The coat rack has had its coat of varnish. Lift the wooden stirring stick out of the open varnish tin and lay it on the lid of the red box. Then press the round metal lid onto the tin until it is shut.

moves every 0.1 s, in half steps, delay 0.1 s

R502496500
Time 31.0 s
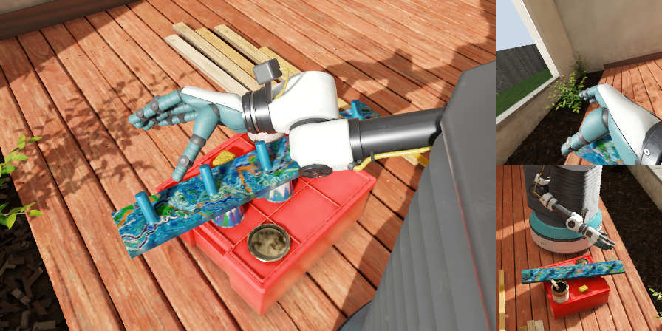C547 R464600348425547454441482579096t515488623i521606624m504606625r487607622l472604602e586559325

Rm500498500
Ri498500500m500481499r500489501l500498501
Ri496500500m500456485r500458494l502476507
Ri495500500m502445462r502437467l506446496
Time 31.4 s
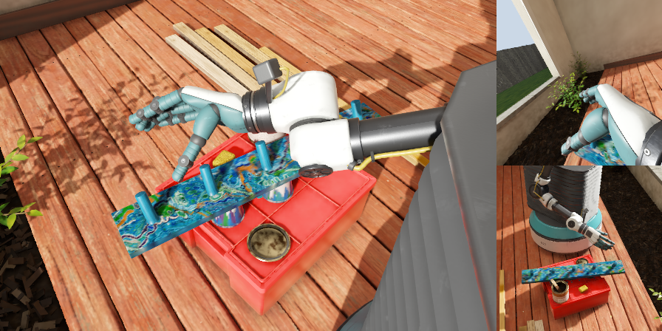C547 R464600348425547454441482579092t515488623i519606624m504584623r487590622l472598605e586559325

Rm502459456r503449447l507439468
Ri498500500m502482469r502476456l505461455
Rr501496479l501489465
Rm500499493l500501483
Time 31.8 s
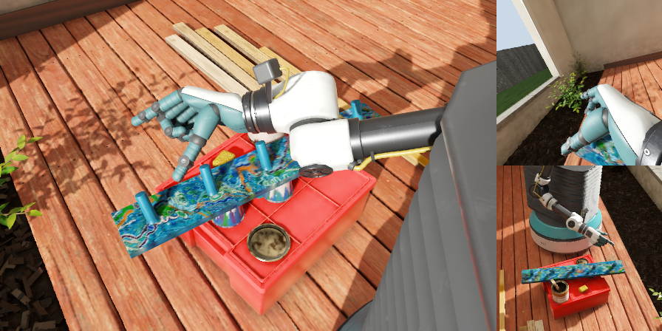C547 R464600348425547454441482579071t515488623i516605624m506544579r490539571l479538566e586559325

Rr500500498
Rr500501496l501500497
R504498501
R509502504502498501500r500500498
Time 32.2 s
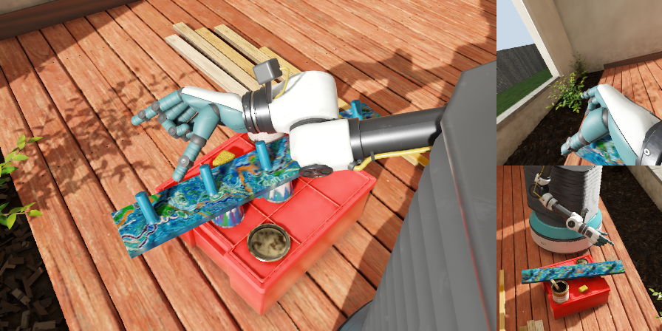C547 R464600348425547454441482579072t515488623i516605624m506543575r490540567l479539560e586559325

R515506509504498501500r500500499
R520510514506498500500
R525512518509498502500
R529516524511496501500
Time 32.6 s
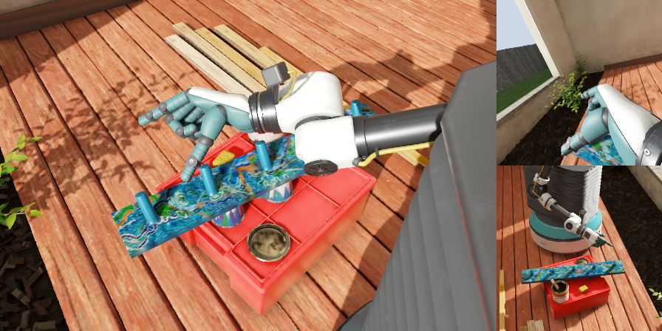C547 R468602351425549455440479577072t515488623i516605624m506543575r490540566l479539560e588558327

R535518530513498501500
R540518535513500503500
R543518541516502504500
R547520548519504503500
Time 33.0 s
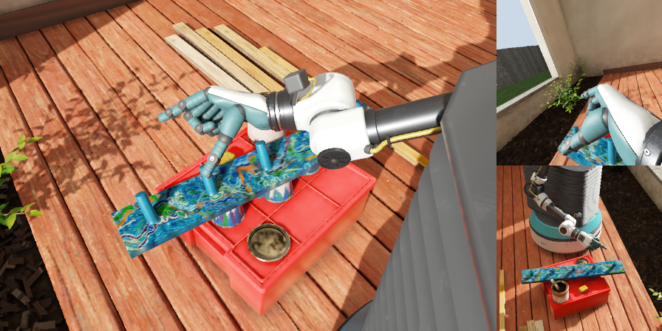C547 R475607358425551459440471574072t515488623i516605624m506543575r490540566l479539560e591554332

R551520555521506501500
R555518562523510500500
R559520570525514500500
R562518575529516499500
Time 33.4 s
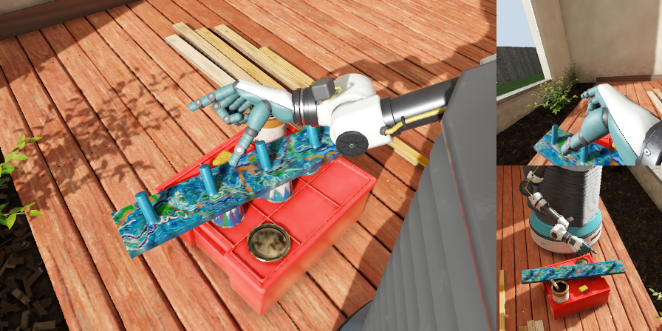C547 R485612370422556471444460573072t515488623i516605624m506543575r490540566l479539560e595549338

R565518578530518495500
R566516580531522492500
R568514580531524490500
R570514579530524486500
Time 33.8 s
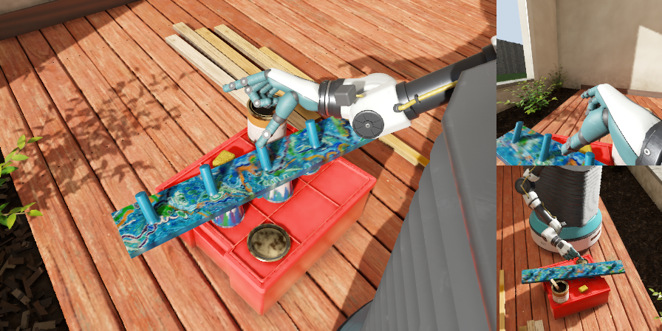C547 R499616387423563494452448570072t515488623i516605624m506543575r490540566l479539560e597544345

R572512579529524484500
R571510575529524482500
R567506568526524481500
R563504562524522481500
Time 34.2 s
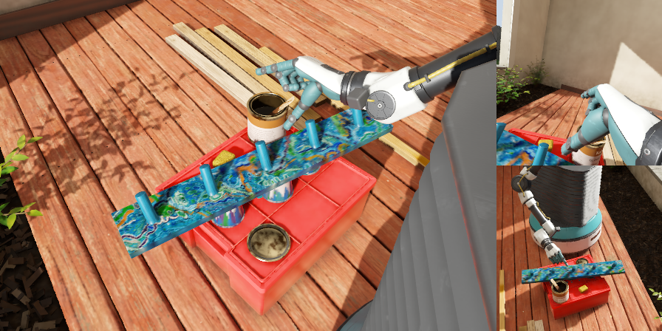C547 R513619403432571518456440567072t515488623i516605624m506543575r490540566l479539560e599538350

R557502554522520482500
R551502547518518483500
R542500537515514486500
R532498527512510489500
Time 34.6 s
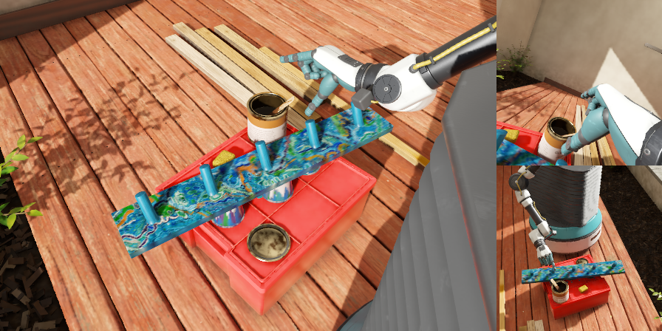C547 R523620413443574535457437565072t515488623i516605624m506543575r490540566l479539560e599535353

R523496517508508492500
R510496508
hold
R500496500
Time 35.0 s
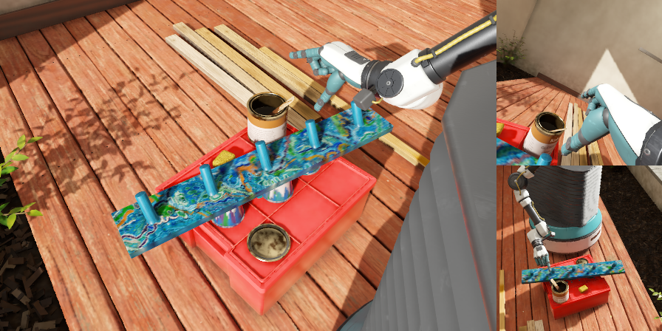C547 R527620416447575539457436564072t515488623i516605624m506543575r490540566l479539560e599534354

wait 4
R501492498
hold
R501492498
hold
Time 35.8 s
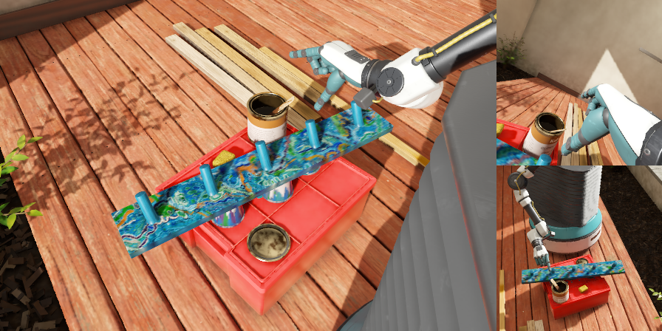C547 R527620415447575539457436564072t515488623i516605624m506543575r490540566l479539560e600533354

hold
R500496500t500502501i500498501
R500498502t500512501i500489501
R499502504i500488501
R500504506502500501500t500513501i500487500
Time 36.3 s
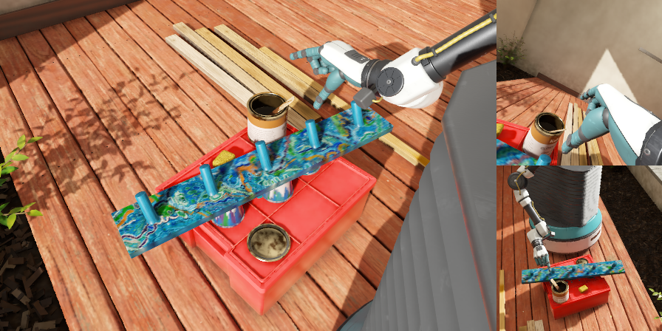C547 R527620416447575539457436564058t515496625i516595625m506543575r490540566l479539560e599534354

R498506509i499488500
R498508509502500501500t500506498i500486500
R498512507t500509499i500487500
R497512505502500501500t500511500i500488500
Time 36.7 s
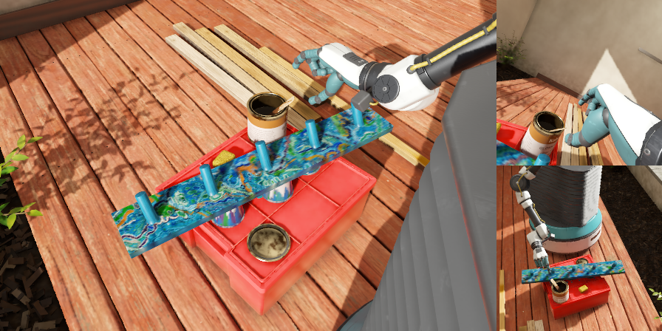C547 R526623418446574540457435563039t515507624i515579625m506543575r490540566l479539560e597538352

R497512505t500512500i500488500
R497512503t500511500i500495500
R496512501t500509500i500495500
R496512499i500499500
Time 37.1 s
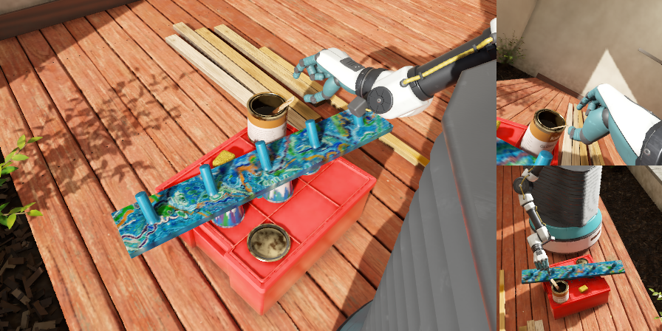C547 R525626419446574540458435563021t515520624i515570625m506543575r490540566l479539560e594543349

R496512499498500500500t500501500i500494499m500500499r500500499l500500499
R495514497498500499500t500503500i500498500m501500500r500501500l500500499
R495514497t500502500i500498500
R496514499t500507499i500495499m500500499r500500499l500500499
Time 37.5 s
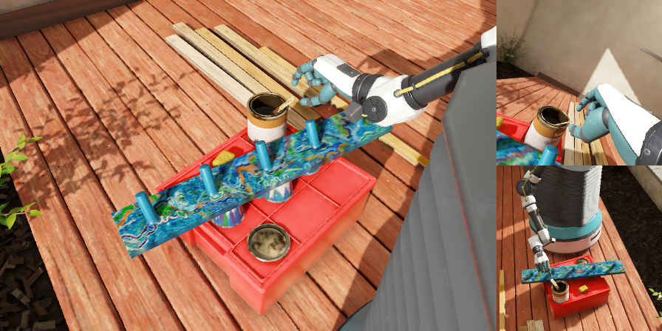C547 R524630418447575540457436564016t515524624i516567625m507543574r490540566l479539559e591546347

R491514504t500501500i500499500m499500500r500499500l500500501
R489518507t500505499i500495499m499500499r500500499l501500500
R485518508t500499501i500503501m500500501r500500501l500500501
R485520506t500504500i500497500
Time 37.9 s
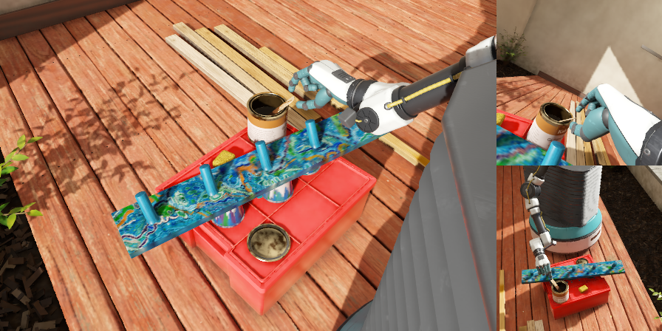C547 R522634420447575539457436564010t515528624i516564625m506543573r490540566l479539559e585551344

R486514503500500500500i500498501
R490508502t500505500i500496500
R496500501t500504500i500496500
R498496500500500500500t500504500i500495500
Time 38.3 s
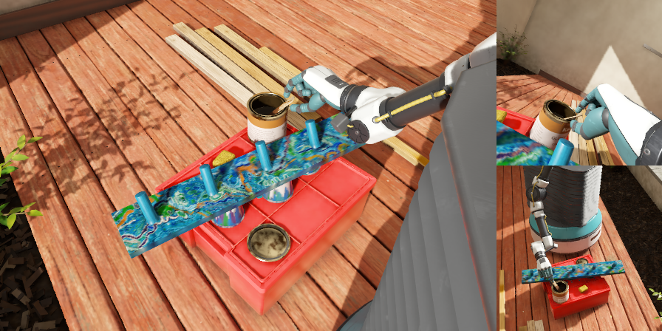C547 R520637421446575539457436564005t515532624i516561625m506543574r490540566l478539560e579555343

Rt499504500i500495500
R500494498t500504500i501495500
Rt500504500i501495500
Rt500504500i501495500
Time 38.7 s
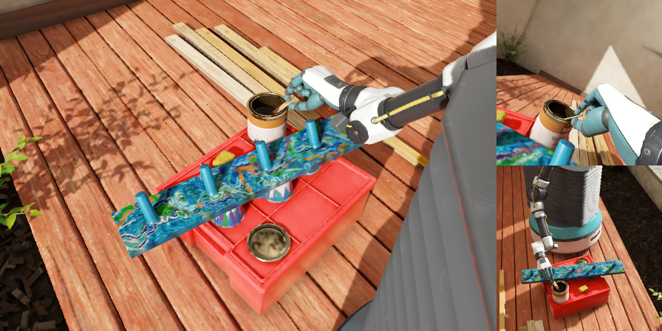C547 R520637421447575539457436564000t515536624i516555626m506543574r490540566l478539560e579555343

Rt500504500i500496500
Rt500501500i500498499
Rt501504499i501494498m500500499r500500499l501500499
Rt501508497i502491496m500500497r500500497l501500498
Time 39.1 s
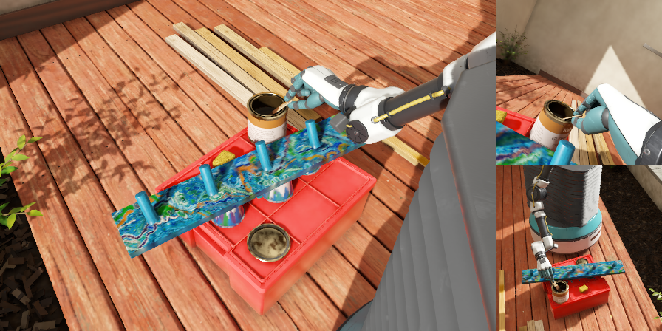C547 R520637421447575539457436564000t515537625i517551626m506543574r490540566l479539560e579554343

R504492499t502513495i502490496l501500497
R506486500i501492497m500500497r500500497
R509476502m500500497r500500497l501500497
R509466502t502512496m500500497r500500497
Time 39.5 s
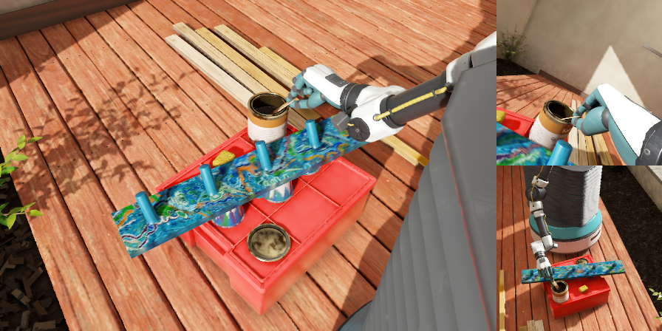C547 R521635421447575539457436564000t515537624i517549625m506543570r490540562l479539556e582553344

R512458499i501494497m500500497r500500497l500500498
R514452497m500500497r500500497l500500498
R517446496
R517442496m500500497r500501497l500501498
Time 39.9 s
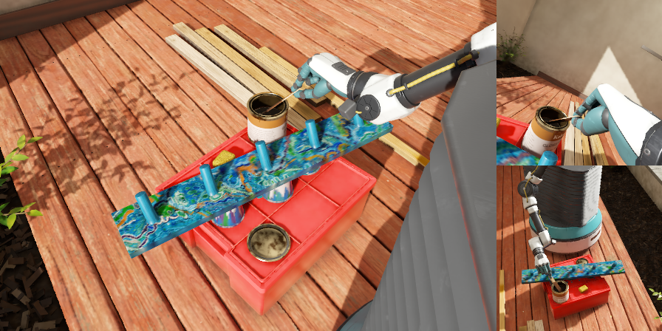C547 R524627421447575539457436564000t515537624i517549625m506543567r491540559l479539554e592544349

R517434496
R514432497500498502500
R509436496m500501498r499501499l500501499
R507444494500500500500
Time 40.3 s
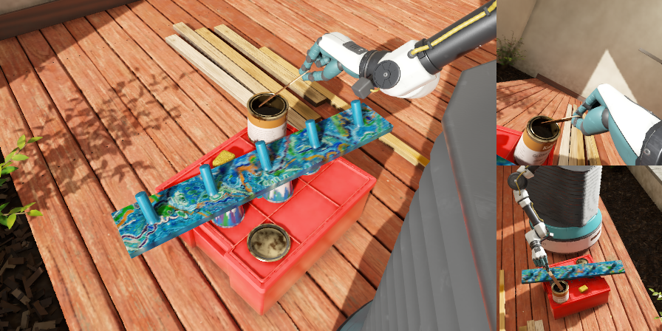C547 R526615420446575539457436563000t515537624i517549625m506544564r490541557l479540552e599529359

R503458495
R501472496m500501499r500502499l500501499
R500484498
hold
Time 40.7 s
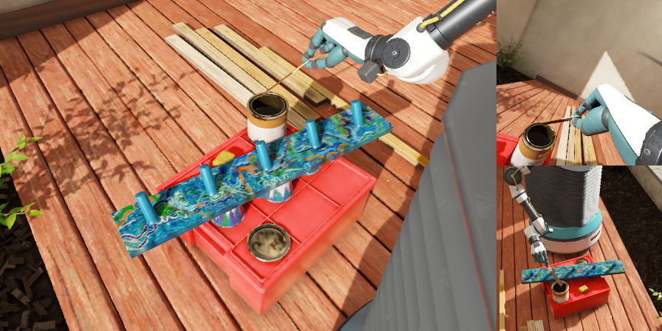C547 R527610419447575539457436564000t515537624i517549625m506545563r490543556l478542551e599521364

hold
hold
hold
hold
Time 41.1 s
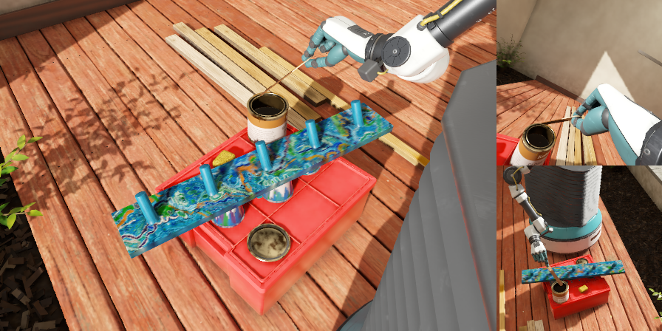C547 R527610419446575539457436564000t515537624i517549625m506545562r490543556l478542551e599521364

hold
hold
hold
hold
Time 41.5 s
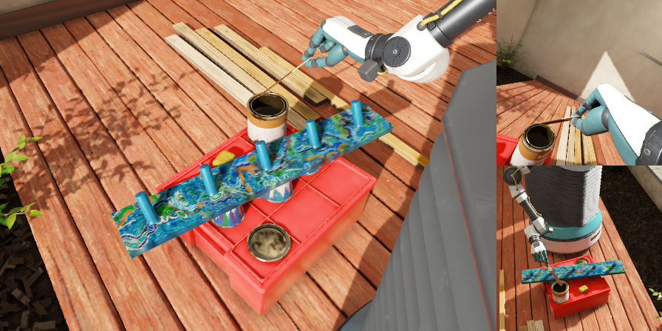C547 R527610419446575539457436564000t515537624i517549625m506545562r490543556l478542551e599521364

hold
Rt502513496i501495498
hold
hold
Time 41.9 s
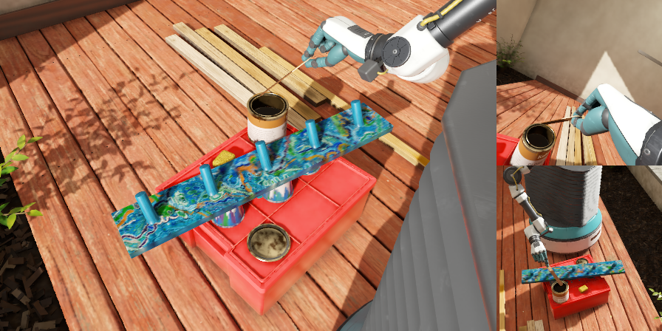C547 R527610419446575539457436564000t516537624i518549625m506545562r490543556l478542551e599521364

hold
hold
hold
hold
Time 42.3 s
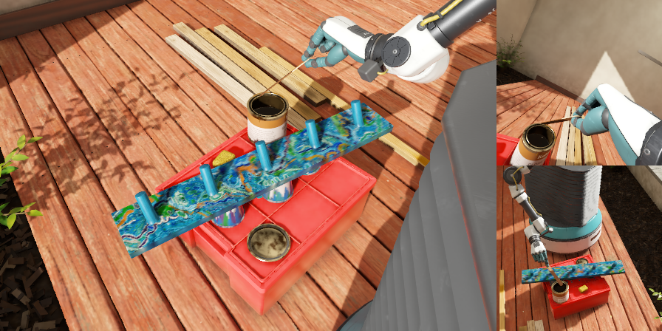C547 R527610419446575539457436564000t516537624i518549625m506545562r490543556l478542551e599521364

hold
hold
hold
hold
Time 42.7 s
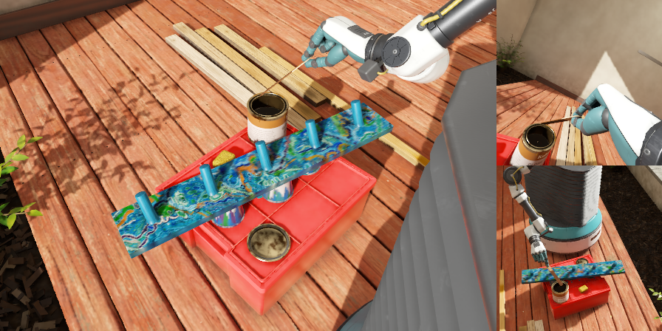C547 R527610419446575539457436564000t516537624i518549625m506545562r490543556l478542551e599521364

hold
hold
hold
hold
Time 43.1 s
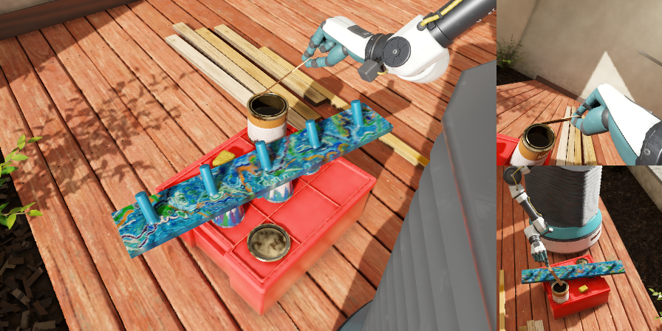C547 R527610419446575539457436564000t516537624i518549625m506545562r490543556l478542551e599521364

hold
hold
hold
R503494489497500503500
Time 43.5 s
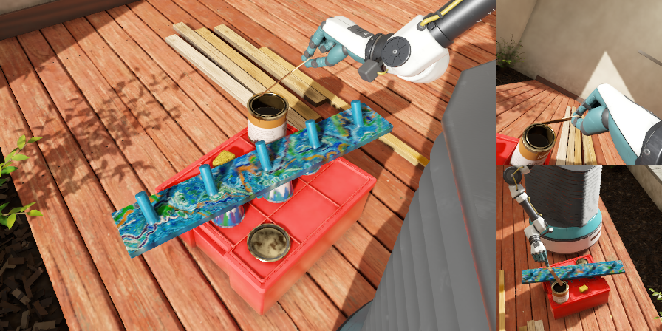C547 R527610419446575539457436564000t516537624i518549625m506545562r490543556l478542551e599521364

R505494478492502508500
R509494461486504516500
R511496446479504522500
R516494424470504526500t502514495i500496498
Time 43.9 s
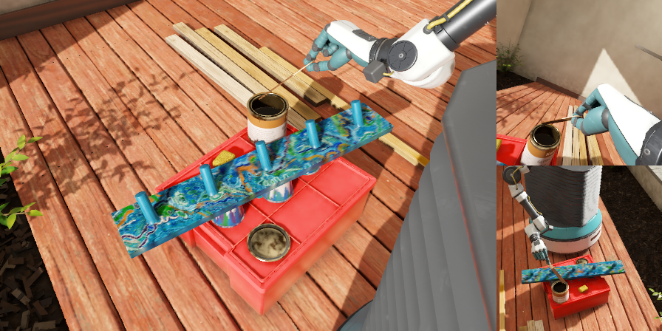C547 R528609413441573534464438570000t516537624i518549625m506545562r490543556l478542551e602520363

R520496408462506530500
R523498395456506530500
R526506392453504526500
R529516394456500515500
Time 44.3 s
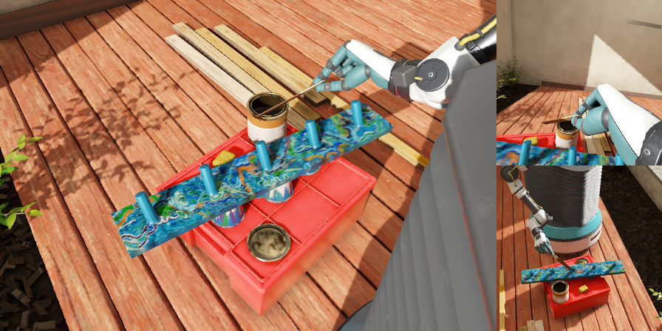C547 R531610393428567517477454586000t516538624i517550625m506545562r490543556l478542551e609519356

R529530402464500505500
R526548417478502495500
R524562432489504488500
R520574449498508486500
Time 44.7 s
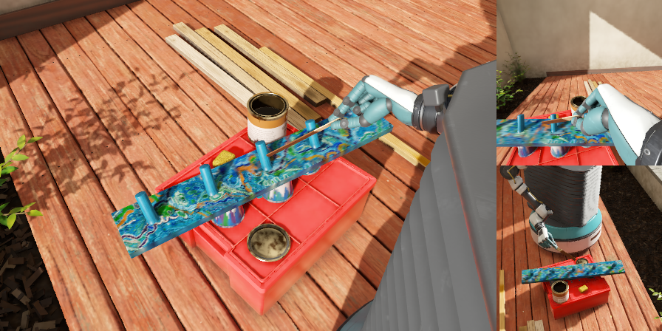C547 R536619376428569506479470593000t516538624i517550625m506545562r490543556l478542551e616525343

R515580461502510485500
R510582473505512486500
R508580483506514490500
R511570493505512495500
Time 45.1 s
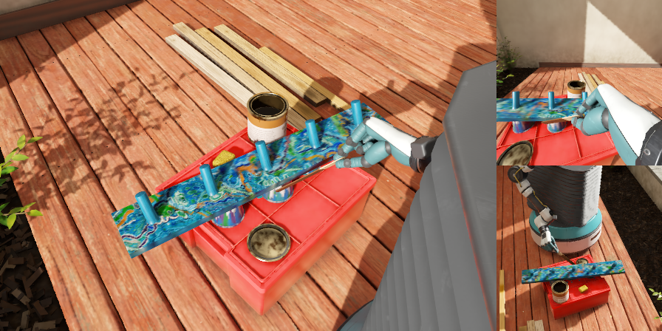C547 R539635370435575514484469594000t516538624i517550625m506545562r490543556l478542551e613539327

R513562501501508498500
R517552510
R521546517
R521544519502502500500
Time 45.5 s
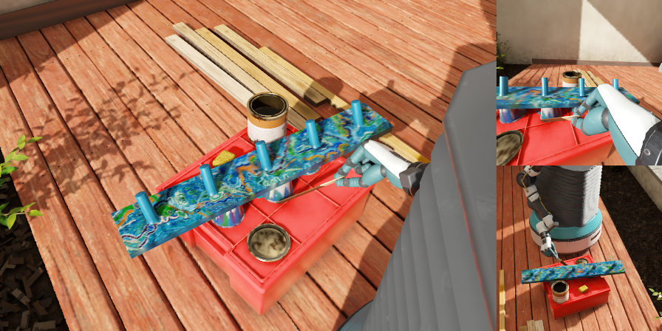C547 R542647372436575516487469594000t516538624i517550625m506545562r490543556l478542551e606548321

R520544522
R515542519
R512540515
R506532509500500498500
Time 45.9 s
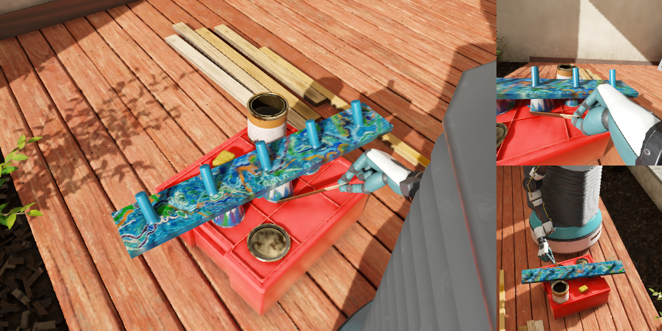C547 R545656375436575517488468594000t516538624i517550625m506545562r490543556l478542551e597556319

R503524503
R500514502
R500508502498500500500t501510497
Rt500503499i500499500
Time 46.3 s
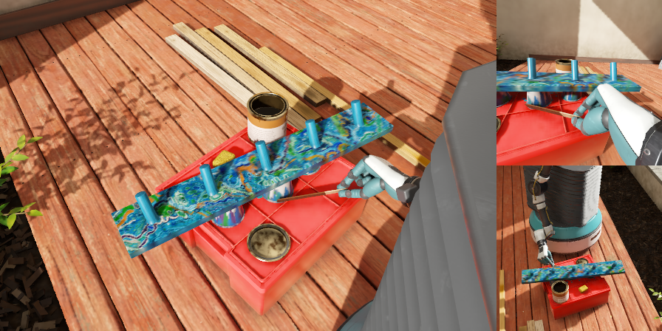C547 R545660376437576516487469594000t516538624i517550625m506545562r490543556l478542551e591559318

R500496500500500500500t500499500i500501500
R500492500t500497500i499503501
R500490500t500495500i499505501
Rt500485499i498521501m500499505r500498504l500498504
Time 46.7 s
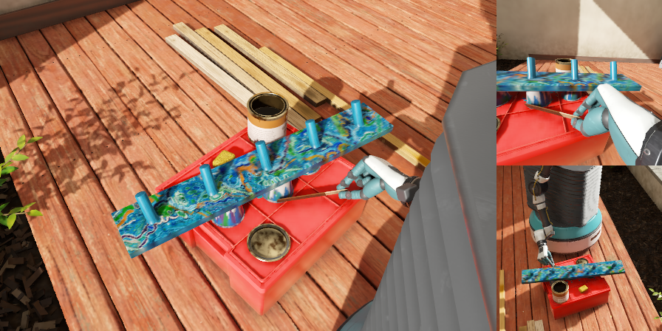C547 R545660376437576516487470594000t516534624i517552626m506545562r490543556l478542551e591558318

Rt500488500i498518500m500498507r500499504l500499503
Rt500495500i499514500m500499508r500498507l501498506
Rt500502500i500502499m500500505l501500503
Rm500500505r500500504l500500503
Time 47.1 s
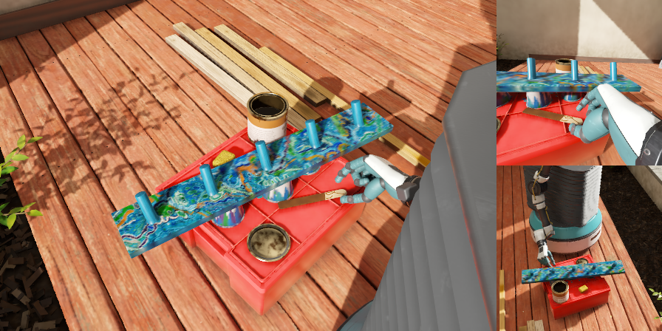C547 R545660376437576516487469594016t516525624i515569626m506543571r490540563l479540556e592558319

Rm500500502r500500502l500500502
Rm500500502r500500502
hold
Rr500500501l500500501
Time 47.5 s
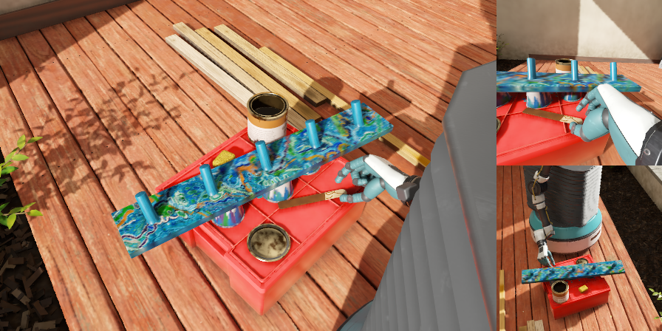C547 R545660376437576516487469594013t516527624i515567626m507543573r490540565l478540558e592558319

R502492500r500500501
R504486499
R510476499
R514466497t500498500i500502500
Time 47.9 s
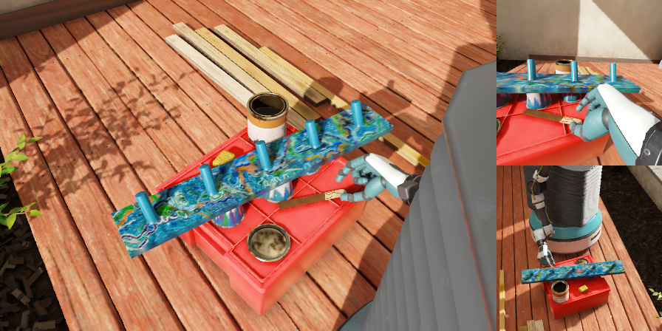C547 R546658376437576516487469594013t516527624i515567626m507543574r490540566l478540559e595557319

R507460486499502502500t500486500i500514500l501499501
R491460471495506503500t500474500i500526500
R466470455489506505500
R440484443483506506500
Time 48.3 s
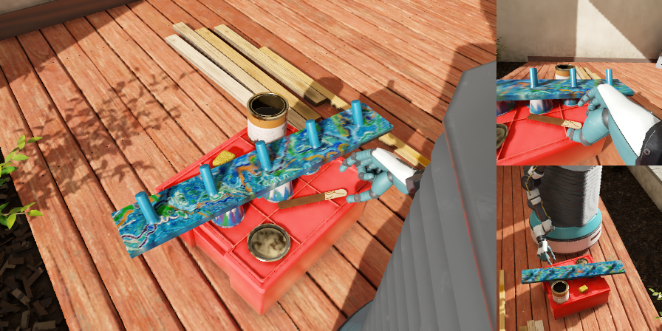C547 R544651371436575515491472596046t515505625i515590626m506543574r490540566l479539560e604550319

R418496438479502505500
R404500440476498504500
R396502440476490504500
R396502440476486504500
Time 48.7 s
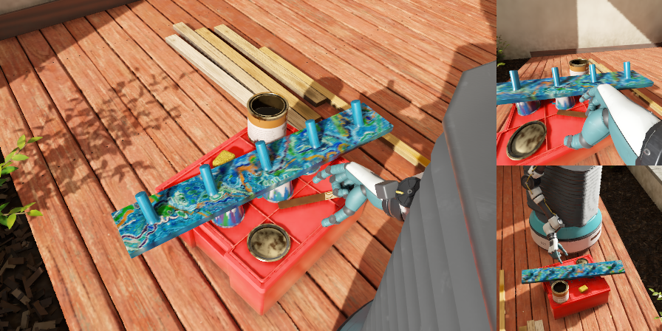C547 R527651359434575504491487599053t516500624i515593626m506543574r490540566l479539560e602552318

R401498445480484503500
R413496452482486502500
R435494463486488503500
R457494476490490502500
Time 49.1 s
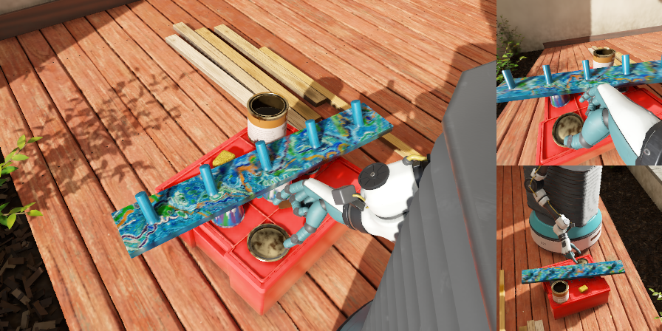C547 R509651349432572489482498598053t516500624i515593626m506543574r490540566l479539560e596556319

R480496486
R491496496
R498498499
hold
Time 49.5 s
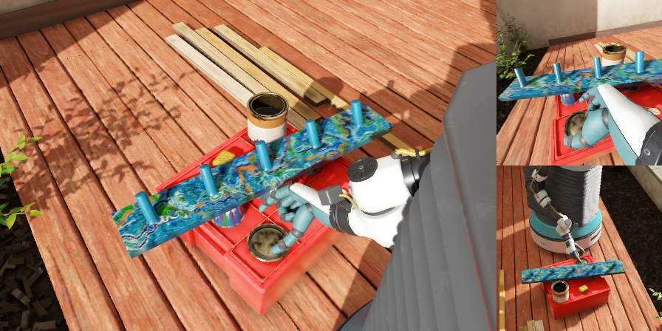C547 R506651347432572486479500598053t516500624i515593626m506543574r490540566l479539560e595556319

hold
hold
hold
hold
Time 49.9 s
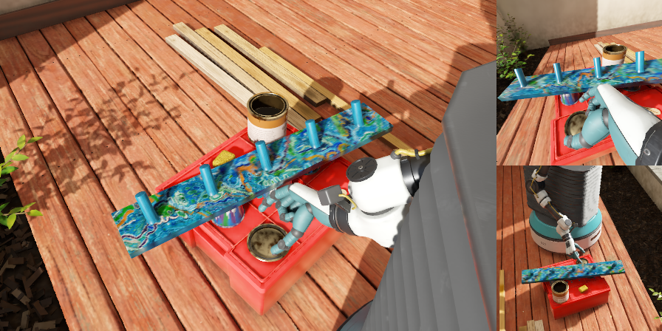C547 R506651347432572486479500598053t516500624i515593626m506543574r490540566l479539560e595556319

hold
hold
R502502500
R502508501
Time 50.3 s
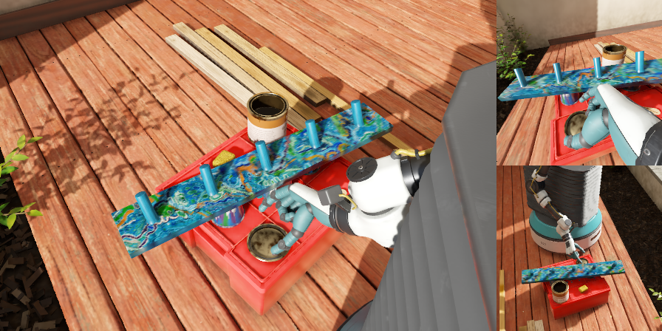C547 R506652347432572486479500598053t516500624i515593626m506543574r490540566l479539560e595556319

R503516503500500502500
R503522503
R502528501
R500528500
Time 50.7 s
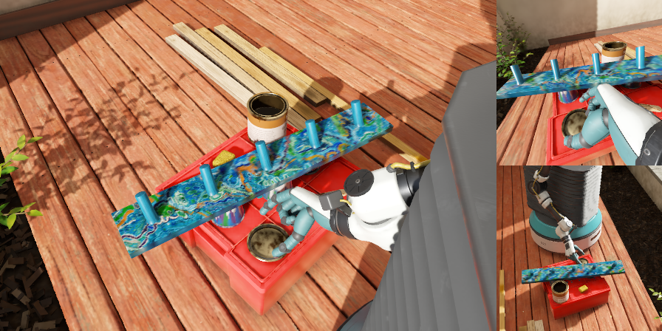C547 R507656348432571485479500598053t516500624i515593626m506543574r490540566l479539560e591559316

R502526500
R500520498
R500512498
R500506498
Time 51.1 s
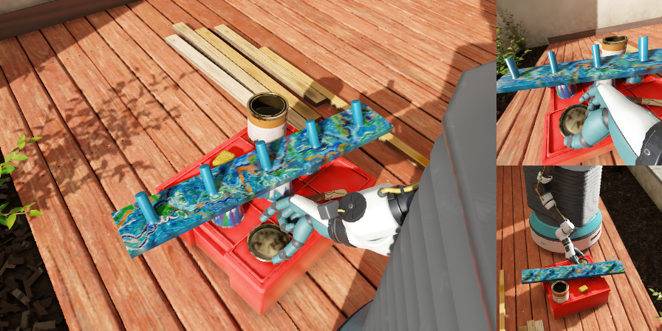C547 R506661348432571485479500598053t516500624i515593626m506543574r490540566l479539560e587561313

R502502500
hold
hold
Rt500507500i500495500
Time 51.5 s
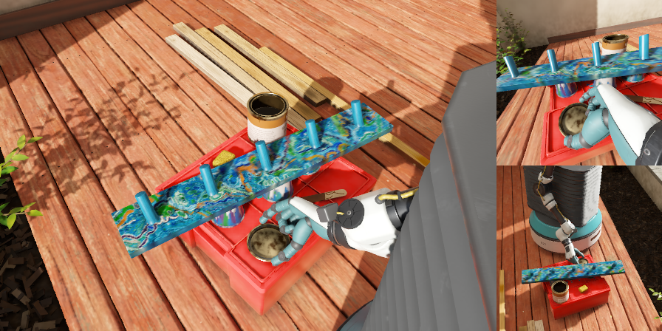C547 R507662348432572486479500598053t516500624i515593626m506543574r490540566l479539560e586562313

Rt500512500i500489500
Rt499506500i499494500
Rt499506500i500503500
Ri500499500
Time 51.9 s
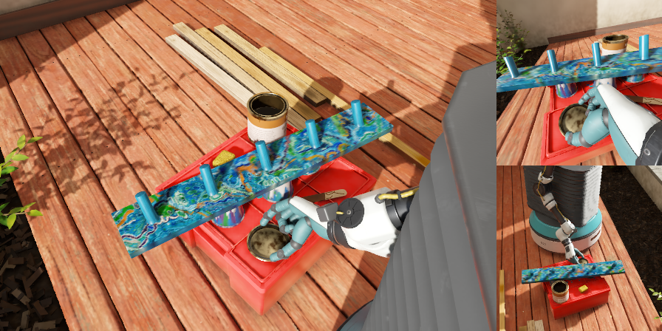C547 R507662348432572486479500598043t516508624i515587626m506543574r490540566l479539560e586562313

Rt499509500i500492500m500500498r500500498l500501498
Rt500514499i500485499m500500497r500500497l501500497
Rt500515499i500485499m500500497l501500497
Rm500500497r500500497l501500497
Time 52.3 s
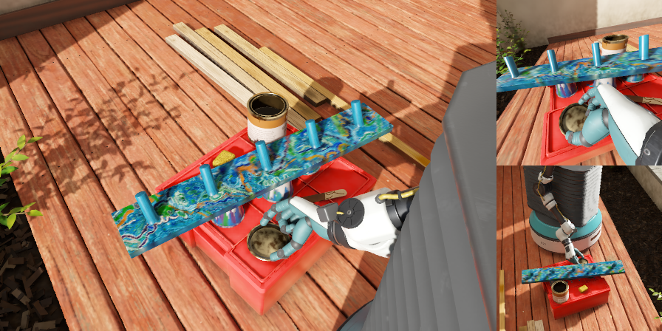C547 R507662348432572486479500598041t516509624i515587626m506543571r490540564l479539557e586562313

Rm500500497r500500497
Rm500500497r500500497l500500498
Rm500500497r500500497l500500498
hold
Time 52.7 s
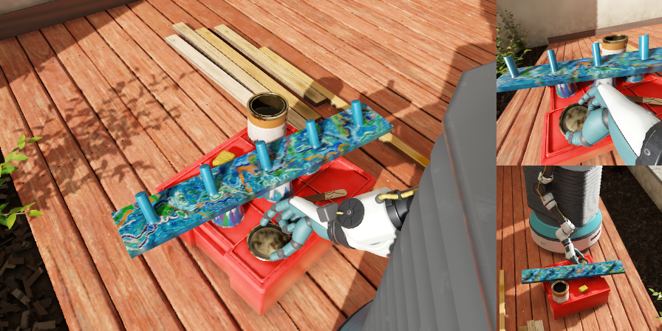C547 R507662348432572486479500598041t516509624i515586626m507544567r490540560l479539554e586562313

Rm500500497r500501497l500501498
hold
R502494500
R502488500m500501498r499501498l500501499
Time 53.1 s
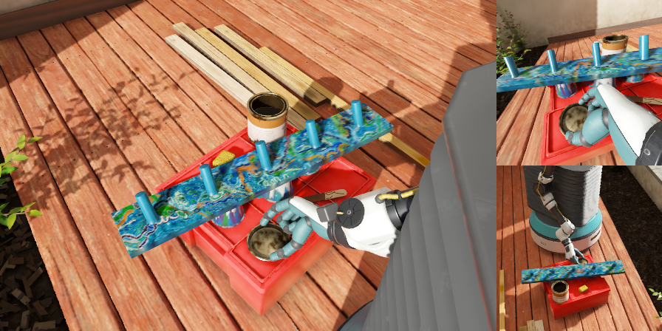C547 R507661348432572486479500598041t516509624i515586626m507544565r491541558l479540553e587562313

R500482500
R498474500
R500468502m500501499r500502499l500501499
R500464500
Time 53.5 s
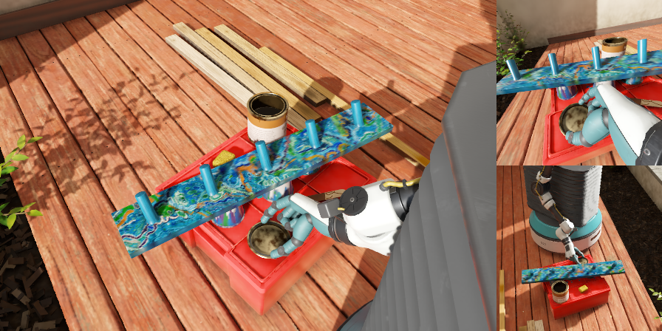C547 R507658348432572486480500598042t516509624i515586626m507545563r490542556l478541551e590559316

R501466498
R500470498500498500500
R500478498
R498484500
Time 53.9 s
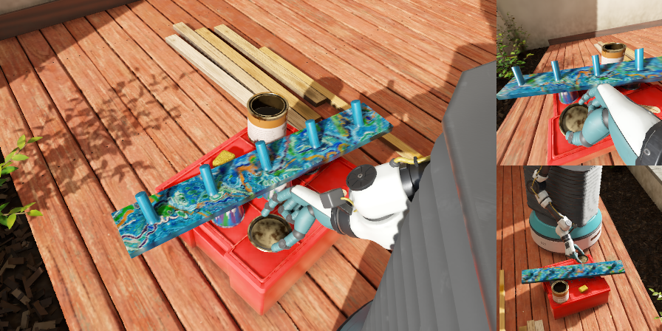C547 R507652348432572485479500598042t516509624i515586626m507545562r490543556l478542551e595557319

hold
hold
hold
R503486503500498502500
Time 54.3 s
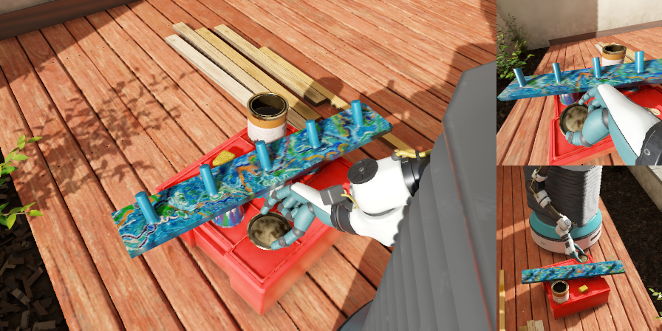C547 R507652348432572485479500598042t516509624i515586626m507545562r490543556l478542551e595556319

R507472511502494501500
R515450525503490503500
R518430539505488505500
R519414551505484505500
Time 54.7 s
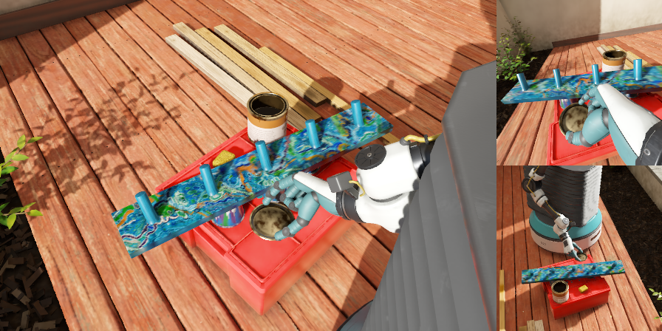C547 R509644352432571483474498596042t516509624i515586626m507545562r490543556l478542551e601551327

R513410561505484503500
R508416570502488500500
R500426582501494498500
R495444592501504496500
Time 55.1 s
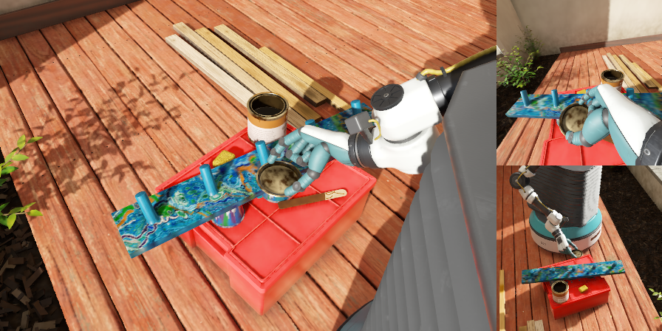C547 R511628366433571479466496594042t516509624i515586626m507545562r490543556l478542551e604535349

R490460599499512496500
R492478607499522496500
R491490612498528499500
R496502614498532500500
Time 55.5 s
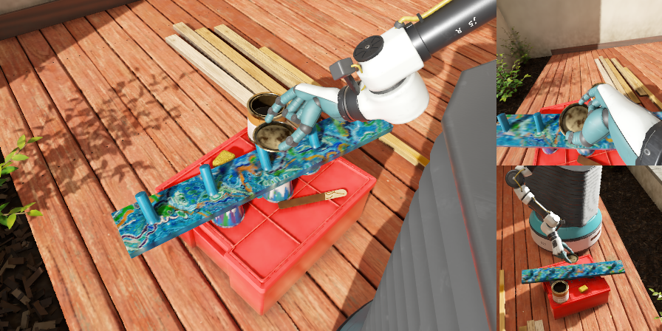C547 R510623387433573486477498597042t516509624i515586626m507545562r490543556l478542551e597527362

R499510612498536500500
R505516610498538500500
R510522605498538500500
R513524592500534498500
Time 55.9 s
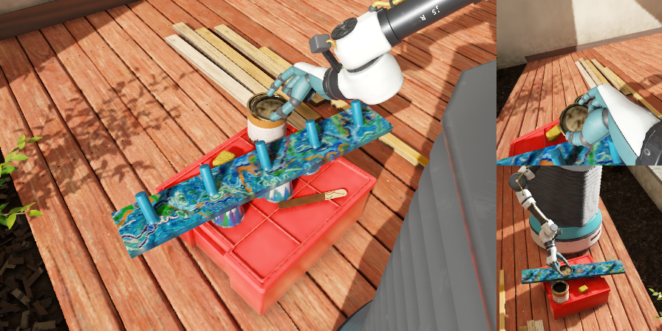C547 R510627409431572501502500600042t516509624i515586626m507545562r490543556l478542551e590531364

R513524575500530498500
R509516551500522498500
R508510531500512500500
R506504515502506500500
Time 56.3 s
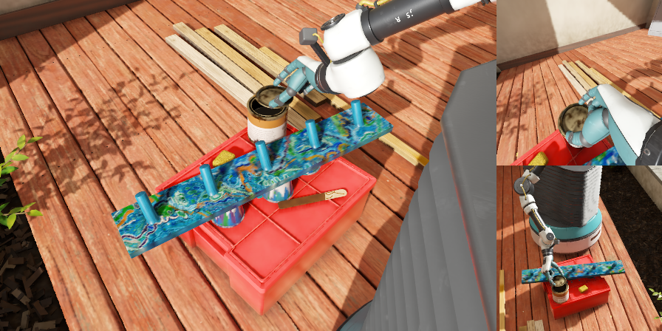C547 R512631421432573511517500599042t516509624i515586626m507545562r490543556l478542551e584536363

hold
hold
hold
hold
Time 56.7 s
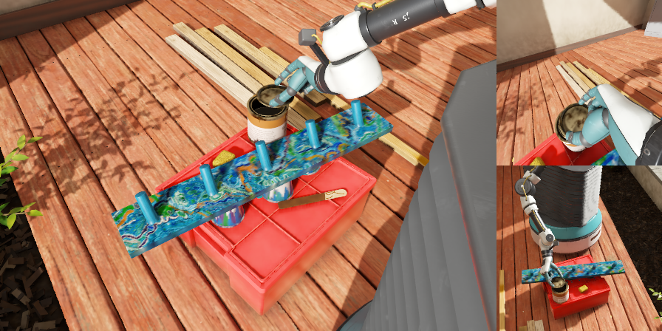C547 R512632422433573513518500598042t516509624i515586626m507545562r490543556l478542551e584537362

hold
hold
hold
hold
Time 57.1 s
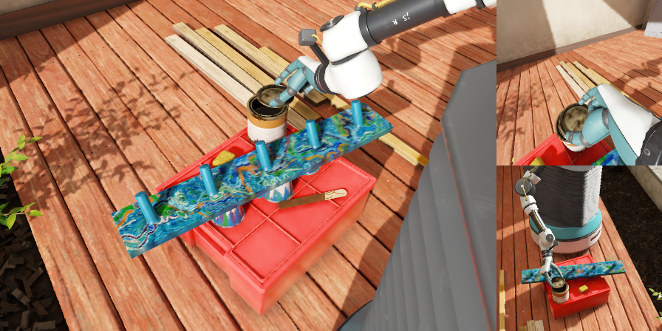C547 R512632422433573513518500598042t516509624i515586626m507545562r490543556l478542551e584537362

R500496500500500498500
R496498501
R492502502
R488508503
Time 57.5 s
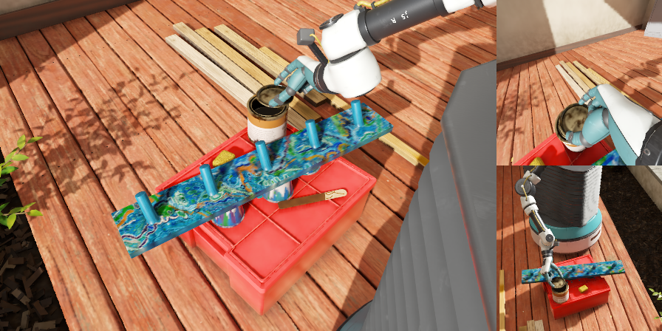C547 R512633422433574513518500598042t516509624i515586626m507545562r490543556l478542551e583537362

R486512503500500498500
R486512502
R490512501
R492510500
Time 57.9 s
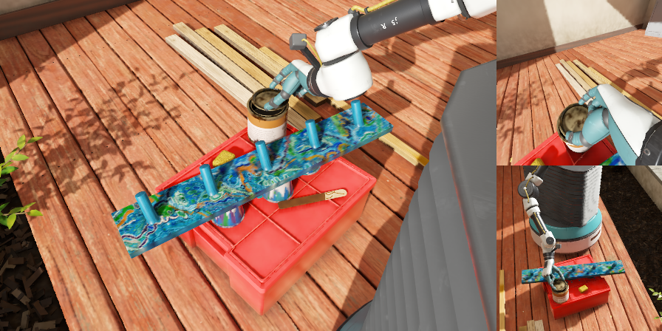C547 R509636423434574512518500598042t516509624i515586626m507545562r490543556l478542551e579541360

R498510499
R500506498
R502504500
R500500500
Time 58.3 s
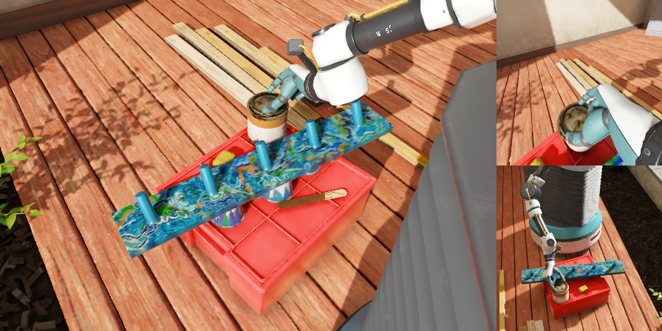C547 R509638423434574512518500598042t516509624i515586626m507545562r490543556l478542551e577543359

hold
hold
hold
Rt500513499i501487499m500499501r500500501l500500501
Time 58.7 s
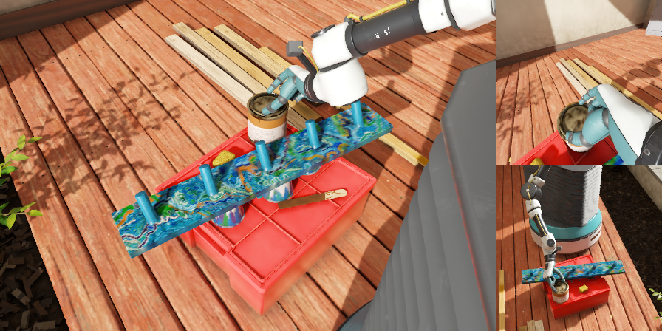C547 R508638423434574512518500598042t516509624i515586626m507545562r490543556l478542551e577543359

Rt500506500i501494500m500499505r500499502
Rt499498500i500501500m500499508r500499505l501499504
Rt500495500i500503500m500501508r500498505l501498505
Rt500495500i500504500m500500506r500499504
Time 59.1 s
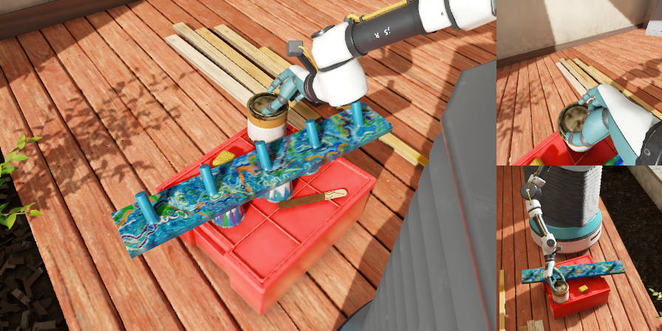C547 R509638423434574512518500598043t515507624i515587626m507544570r490542560l479541555e577543359

Rm500499504
Ri500501500r500500502l500500502
Rr500500502
Rr500500502l500500502
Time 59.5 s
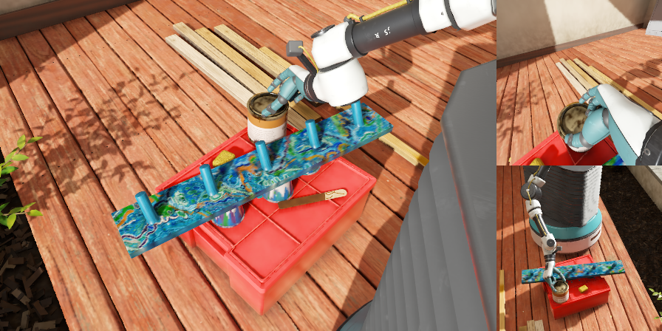C547 R509638423434574512518500598048t515504624i515590626m507543574r490541563l478540558e577543359

Rr500500502
R501492498
R501486498r500499501l500499501
R502484500t500511500i500489500r500499501l501499501
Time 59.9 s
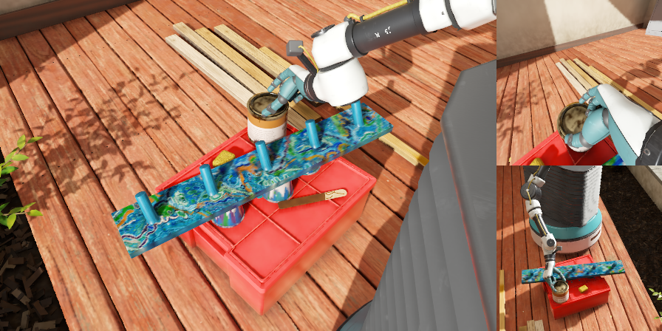C547 R509638423434574512518500598048t515504624i515590626m507543574r490541565l478540559e578543359

R500486500t500508500i500492500r500499500l501500500
Rt500503500i500498500r500500501l501500500
R500494500t500503500i500497500
Rt500503500i500496500
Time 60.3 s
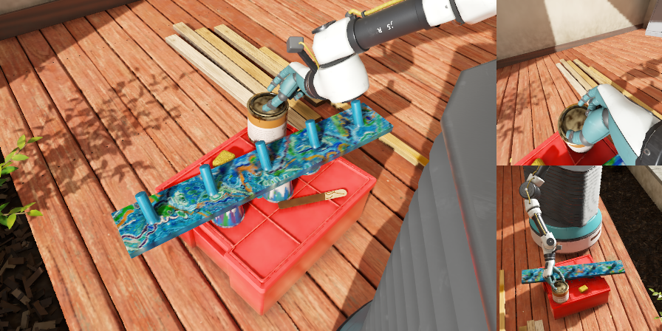C547 R509636423434574512518500598038t515510625i515583626m507543574r490540566l479539559e578542360

R500496502
R500498500t500504500i500495500
R502502500t501517498i502483497m500500498r500500497l500500498
R501506498t500501500i500501500m500500501r500499500l499500500
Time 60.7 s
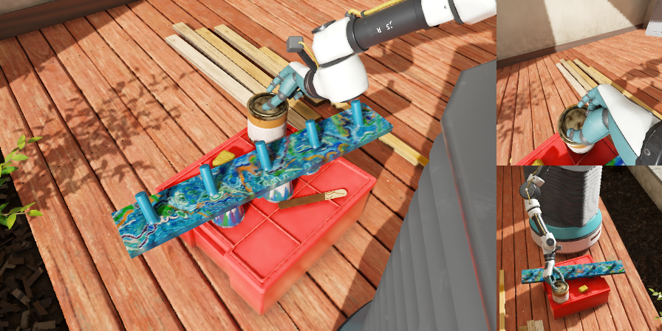C547 R509637424434574512518500598025t515518624i516573625m507543573r490540566l479539559e578542360

R502510500r500500501l500500501
R501510498r500500501l500500501
R503510497t499494500
R503512497i499505500
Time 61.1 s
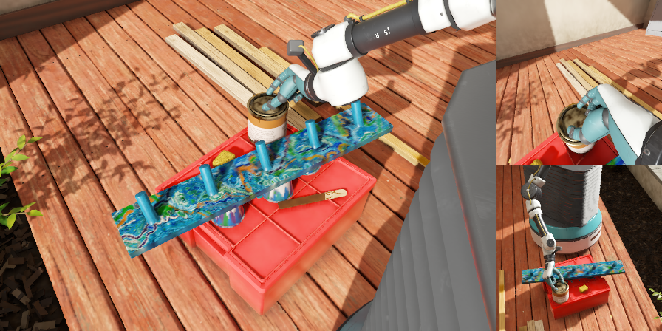C547 R509638424434574513518499598025t518519624i516575625m507543575r490540566l479539560e576544359

R503514497t496494500
R503514495t496493500i498506500
Rt494493500i497507500
R501512496t494492501i497508501
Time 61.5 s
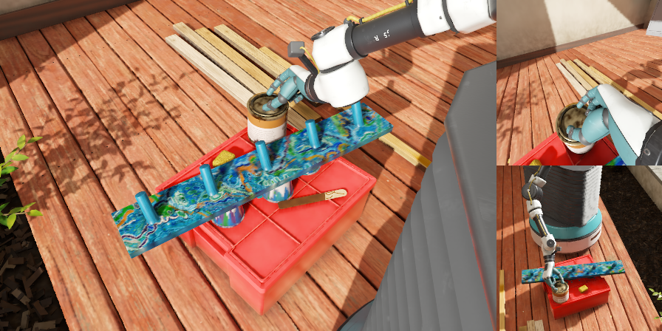C547 R509639424434574513518499598026t518518624i517575625m507543575r490540566l479539559e576544358

Rt493492501i496509501
Rt493491501
Rt492491500i496511500
R501508496t492490500
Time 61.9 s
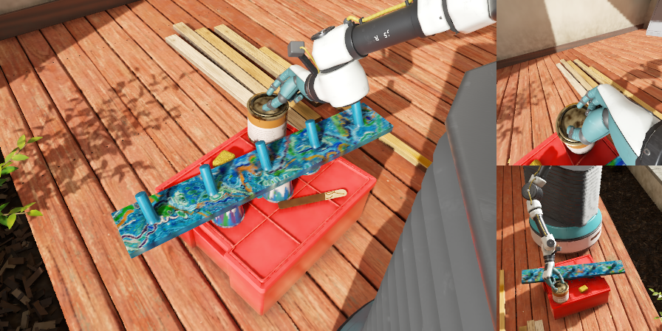C547 R509639424434574513518499598026t518518624i516575625m507543575r490540566l479539559e576544358

R503500495t491489500i495512500
R503486497i496513500
R507470496t492486499i497516499
R510454489t494476497i498524497
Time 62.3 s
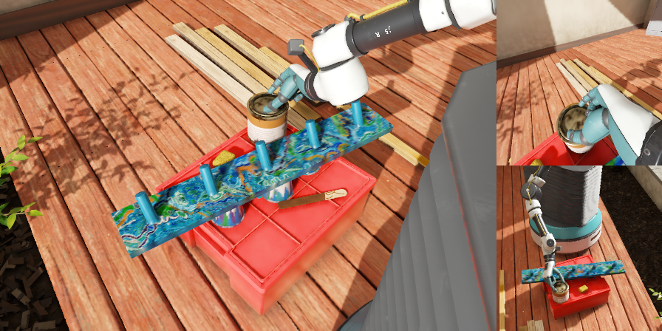C547 R509637424434574512518500598042t510508624i512588625m507543575r490540566l479539559e578542360

R513442476t502475497i502518499
R519440460t505485499i503511500
R524440448t506496500i504503500
R525444444i502500500
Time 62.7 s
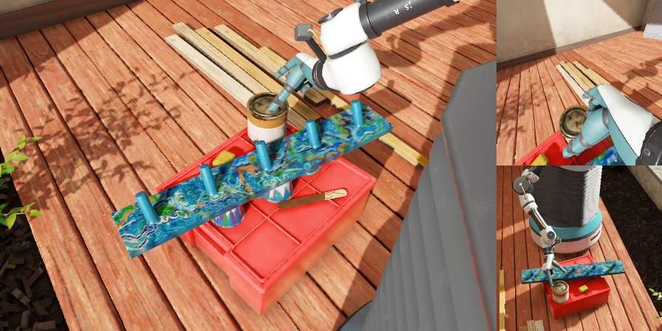C547 R512626417434574513518500598073t513486622i515605624m507543575r490540566l479539559e587530366

R524452447
R516464459
R511474470
hold
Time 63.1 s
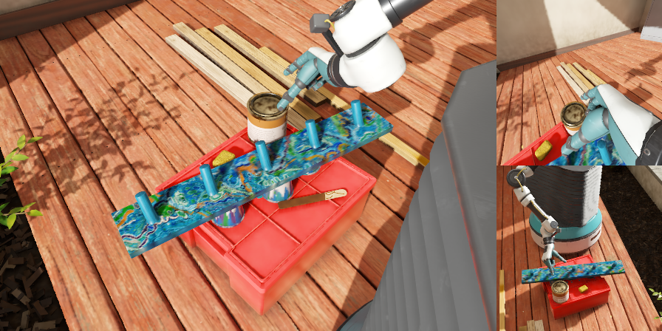C547 R516619409434574512518500598070t515487623i515601625m507543575r490540566l479539559e590520370

hold
R502496500
hold
hold
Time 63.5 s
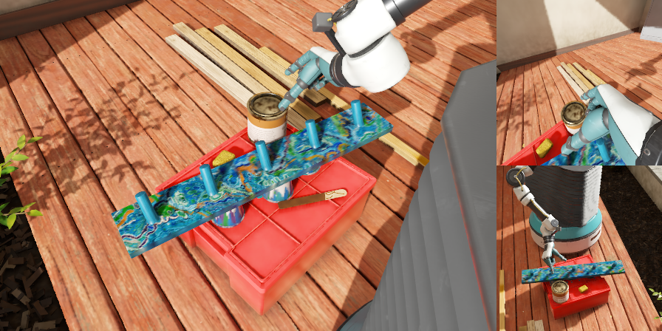C547 R516618408434574512518500598070t515487623i515601625m507543575r490540566l479539559e591520370

hold
hold
hold
hold
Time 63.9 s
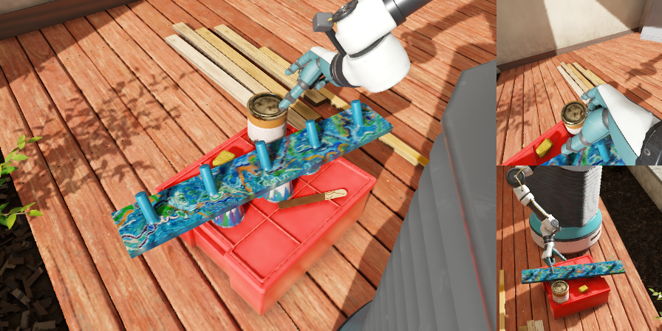C547 R516618408434574512518500598069t515488623i515601625m507543575r490540566l479539559e591520370

hold
hold
hold
hold
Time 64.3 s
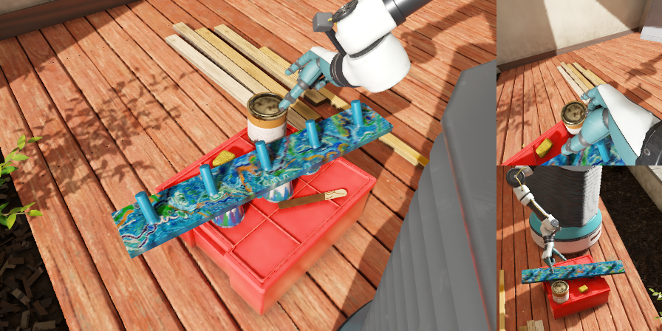C547 R516619408434574512518500598070t515487623i515601625m507543575r490540566l479539559e591520370

hold
hold
hold
hold
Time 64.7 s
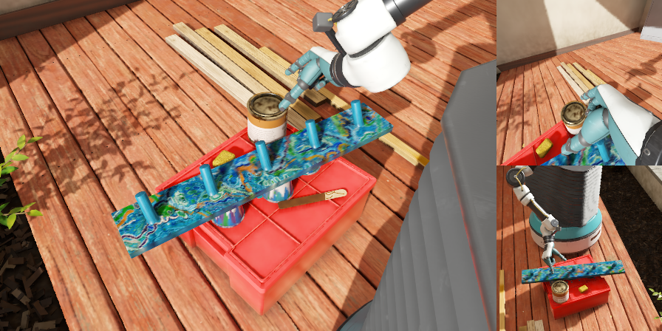C547 R516619408434574512518500598070t515487623i515601625m507543575r490540566l479539559e591520370

hold
hold
hold
hold
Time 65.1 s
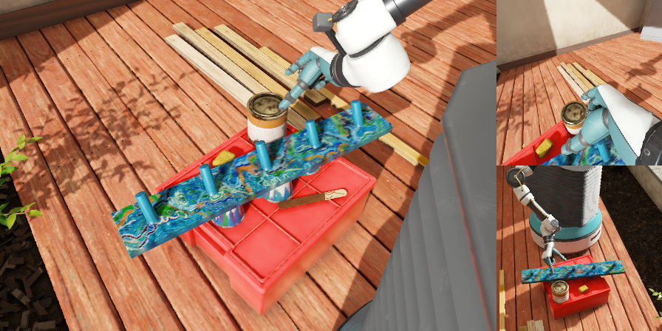C547 R516619408434574512518500598070t515487623i515601625m507543575r490540566l479539559e591520370

done
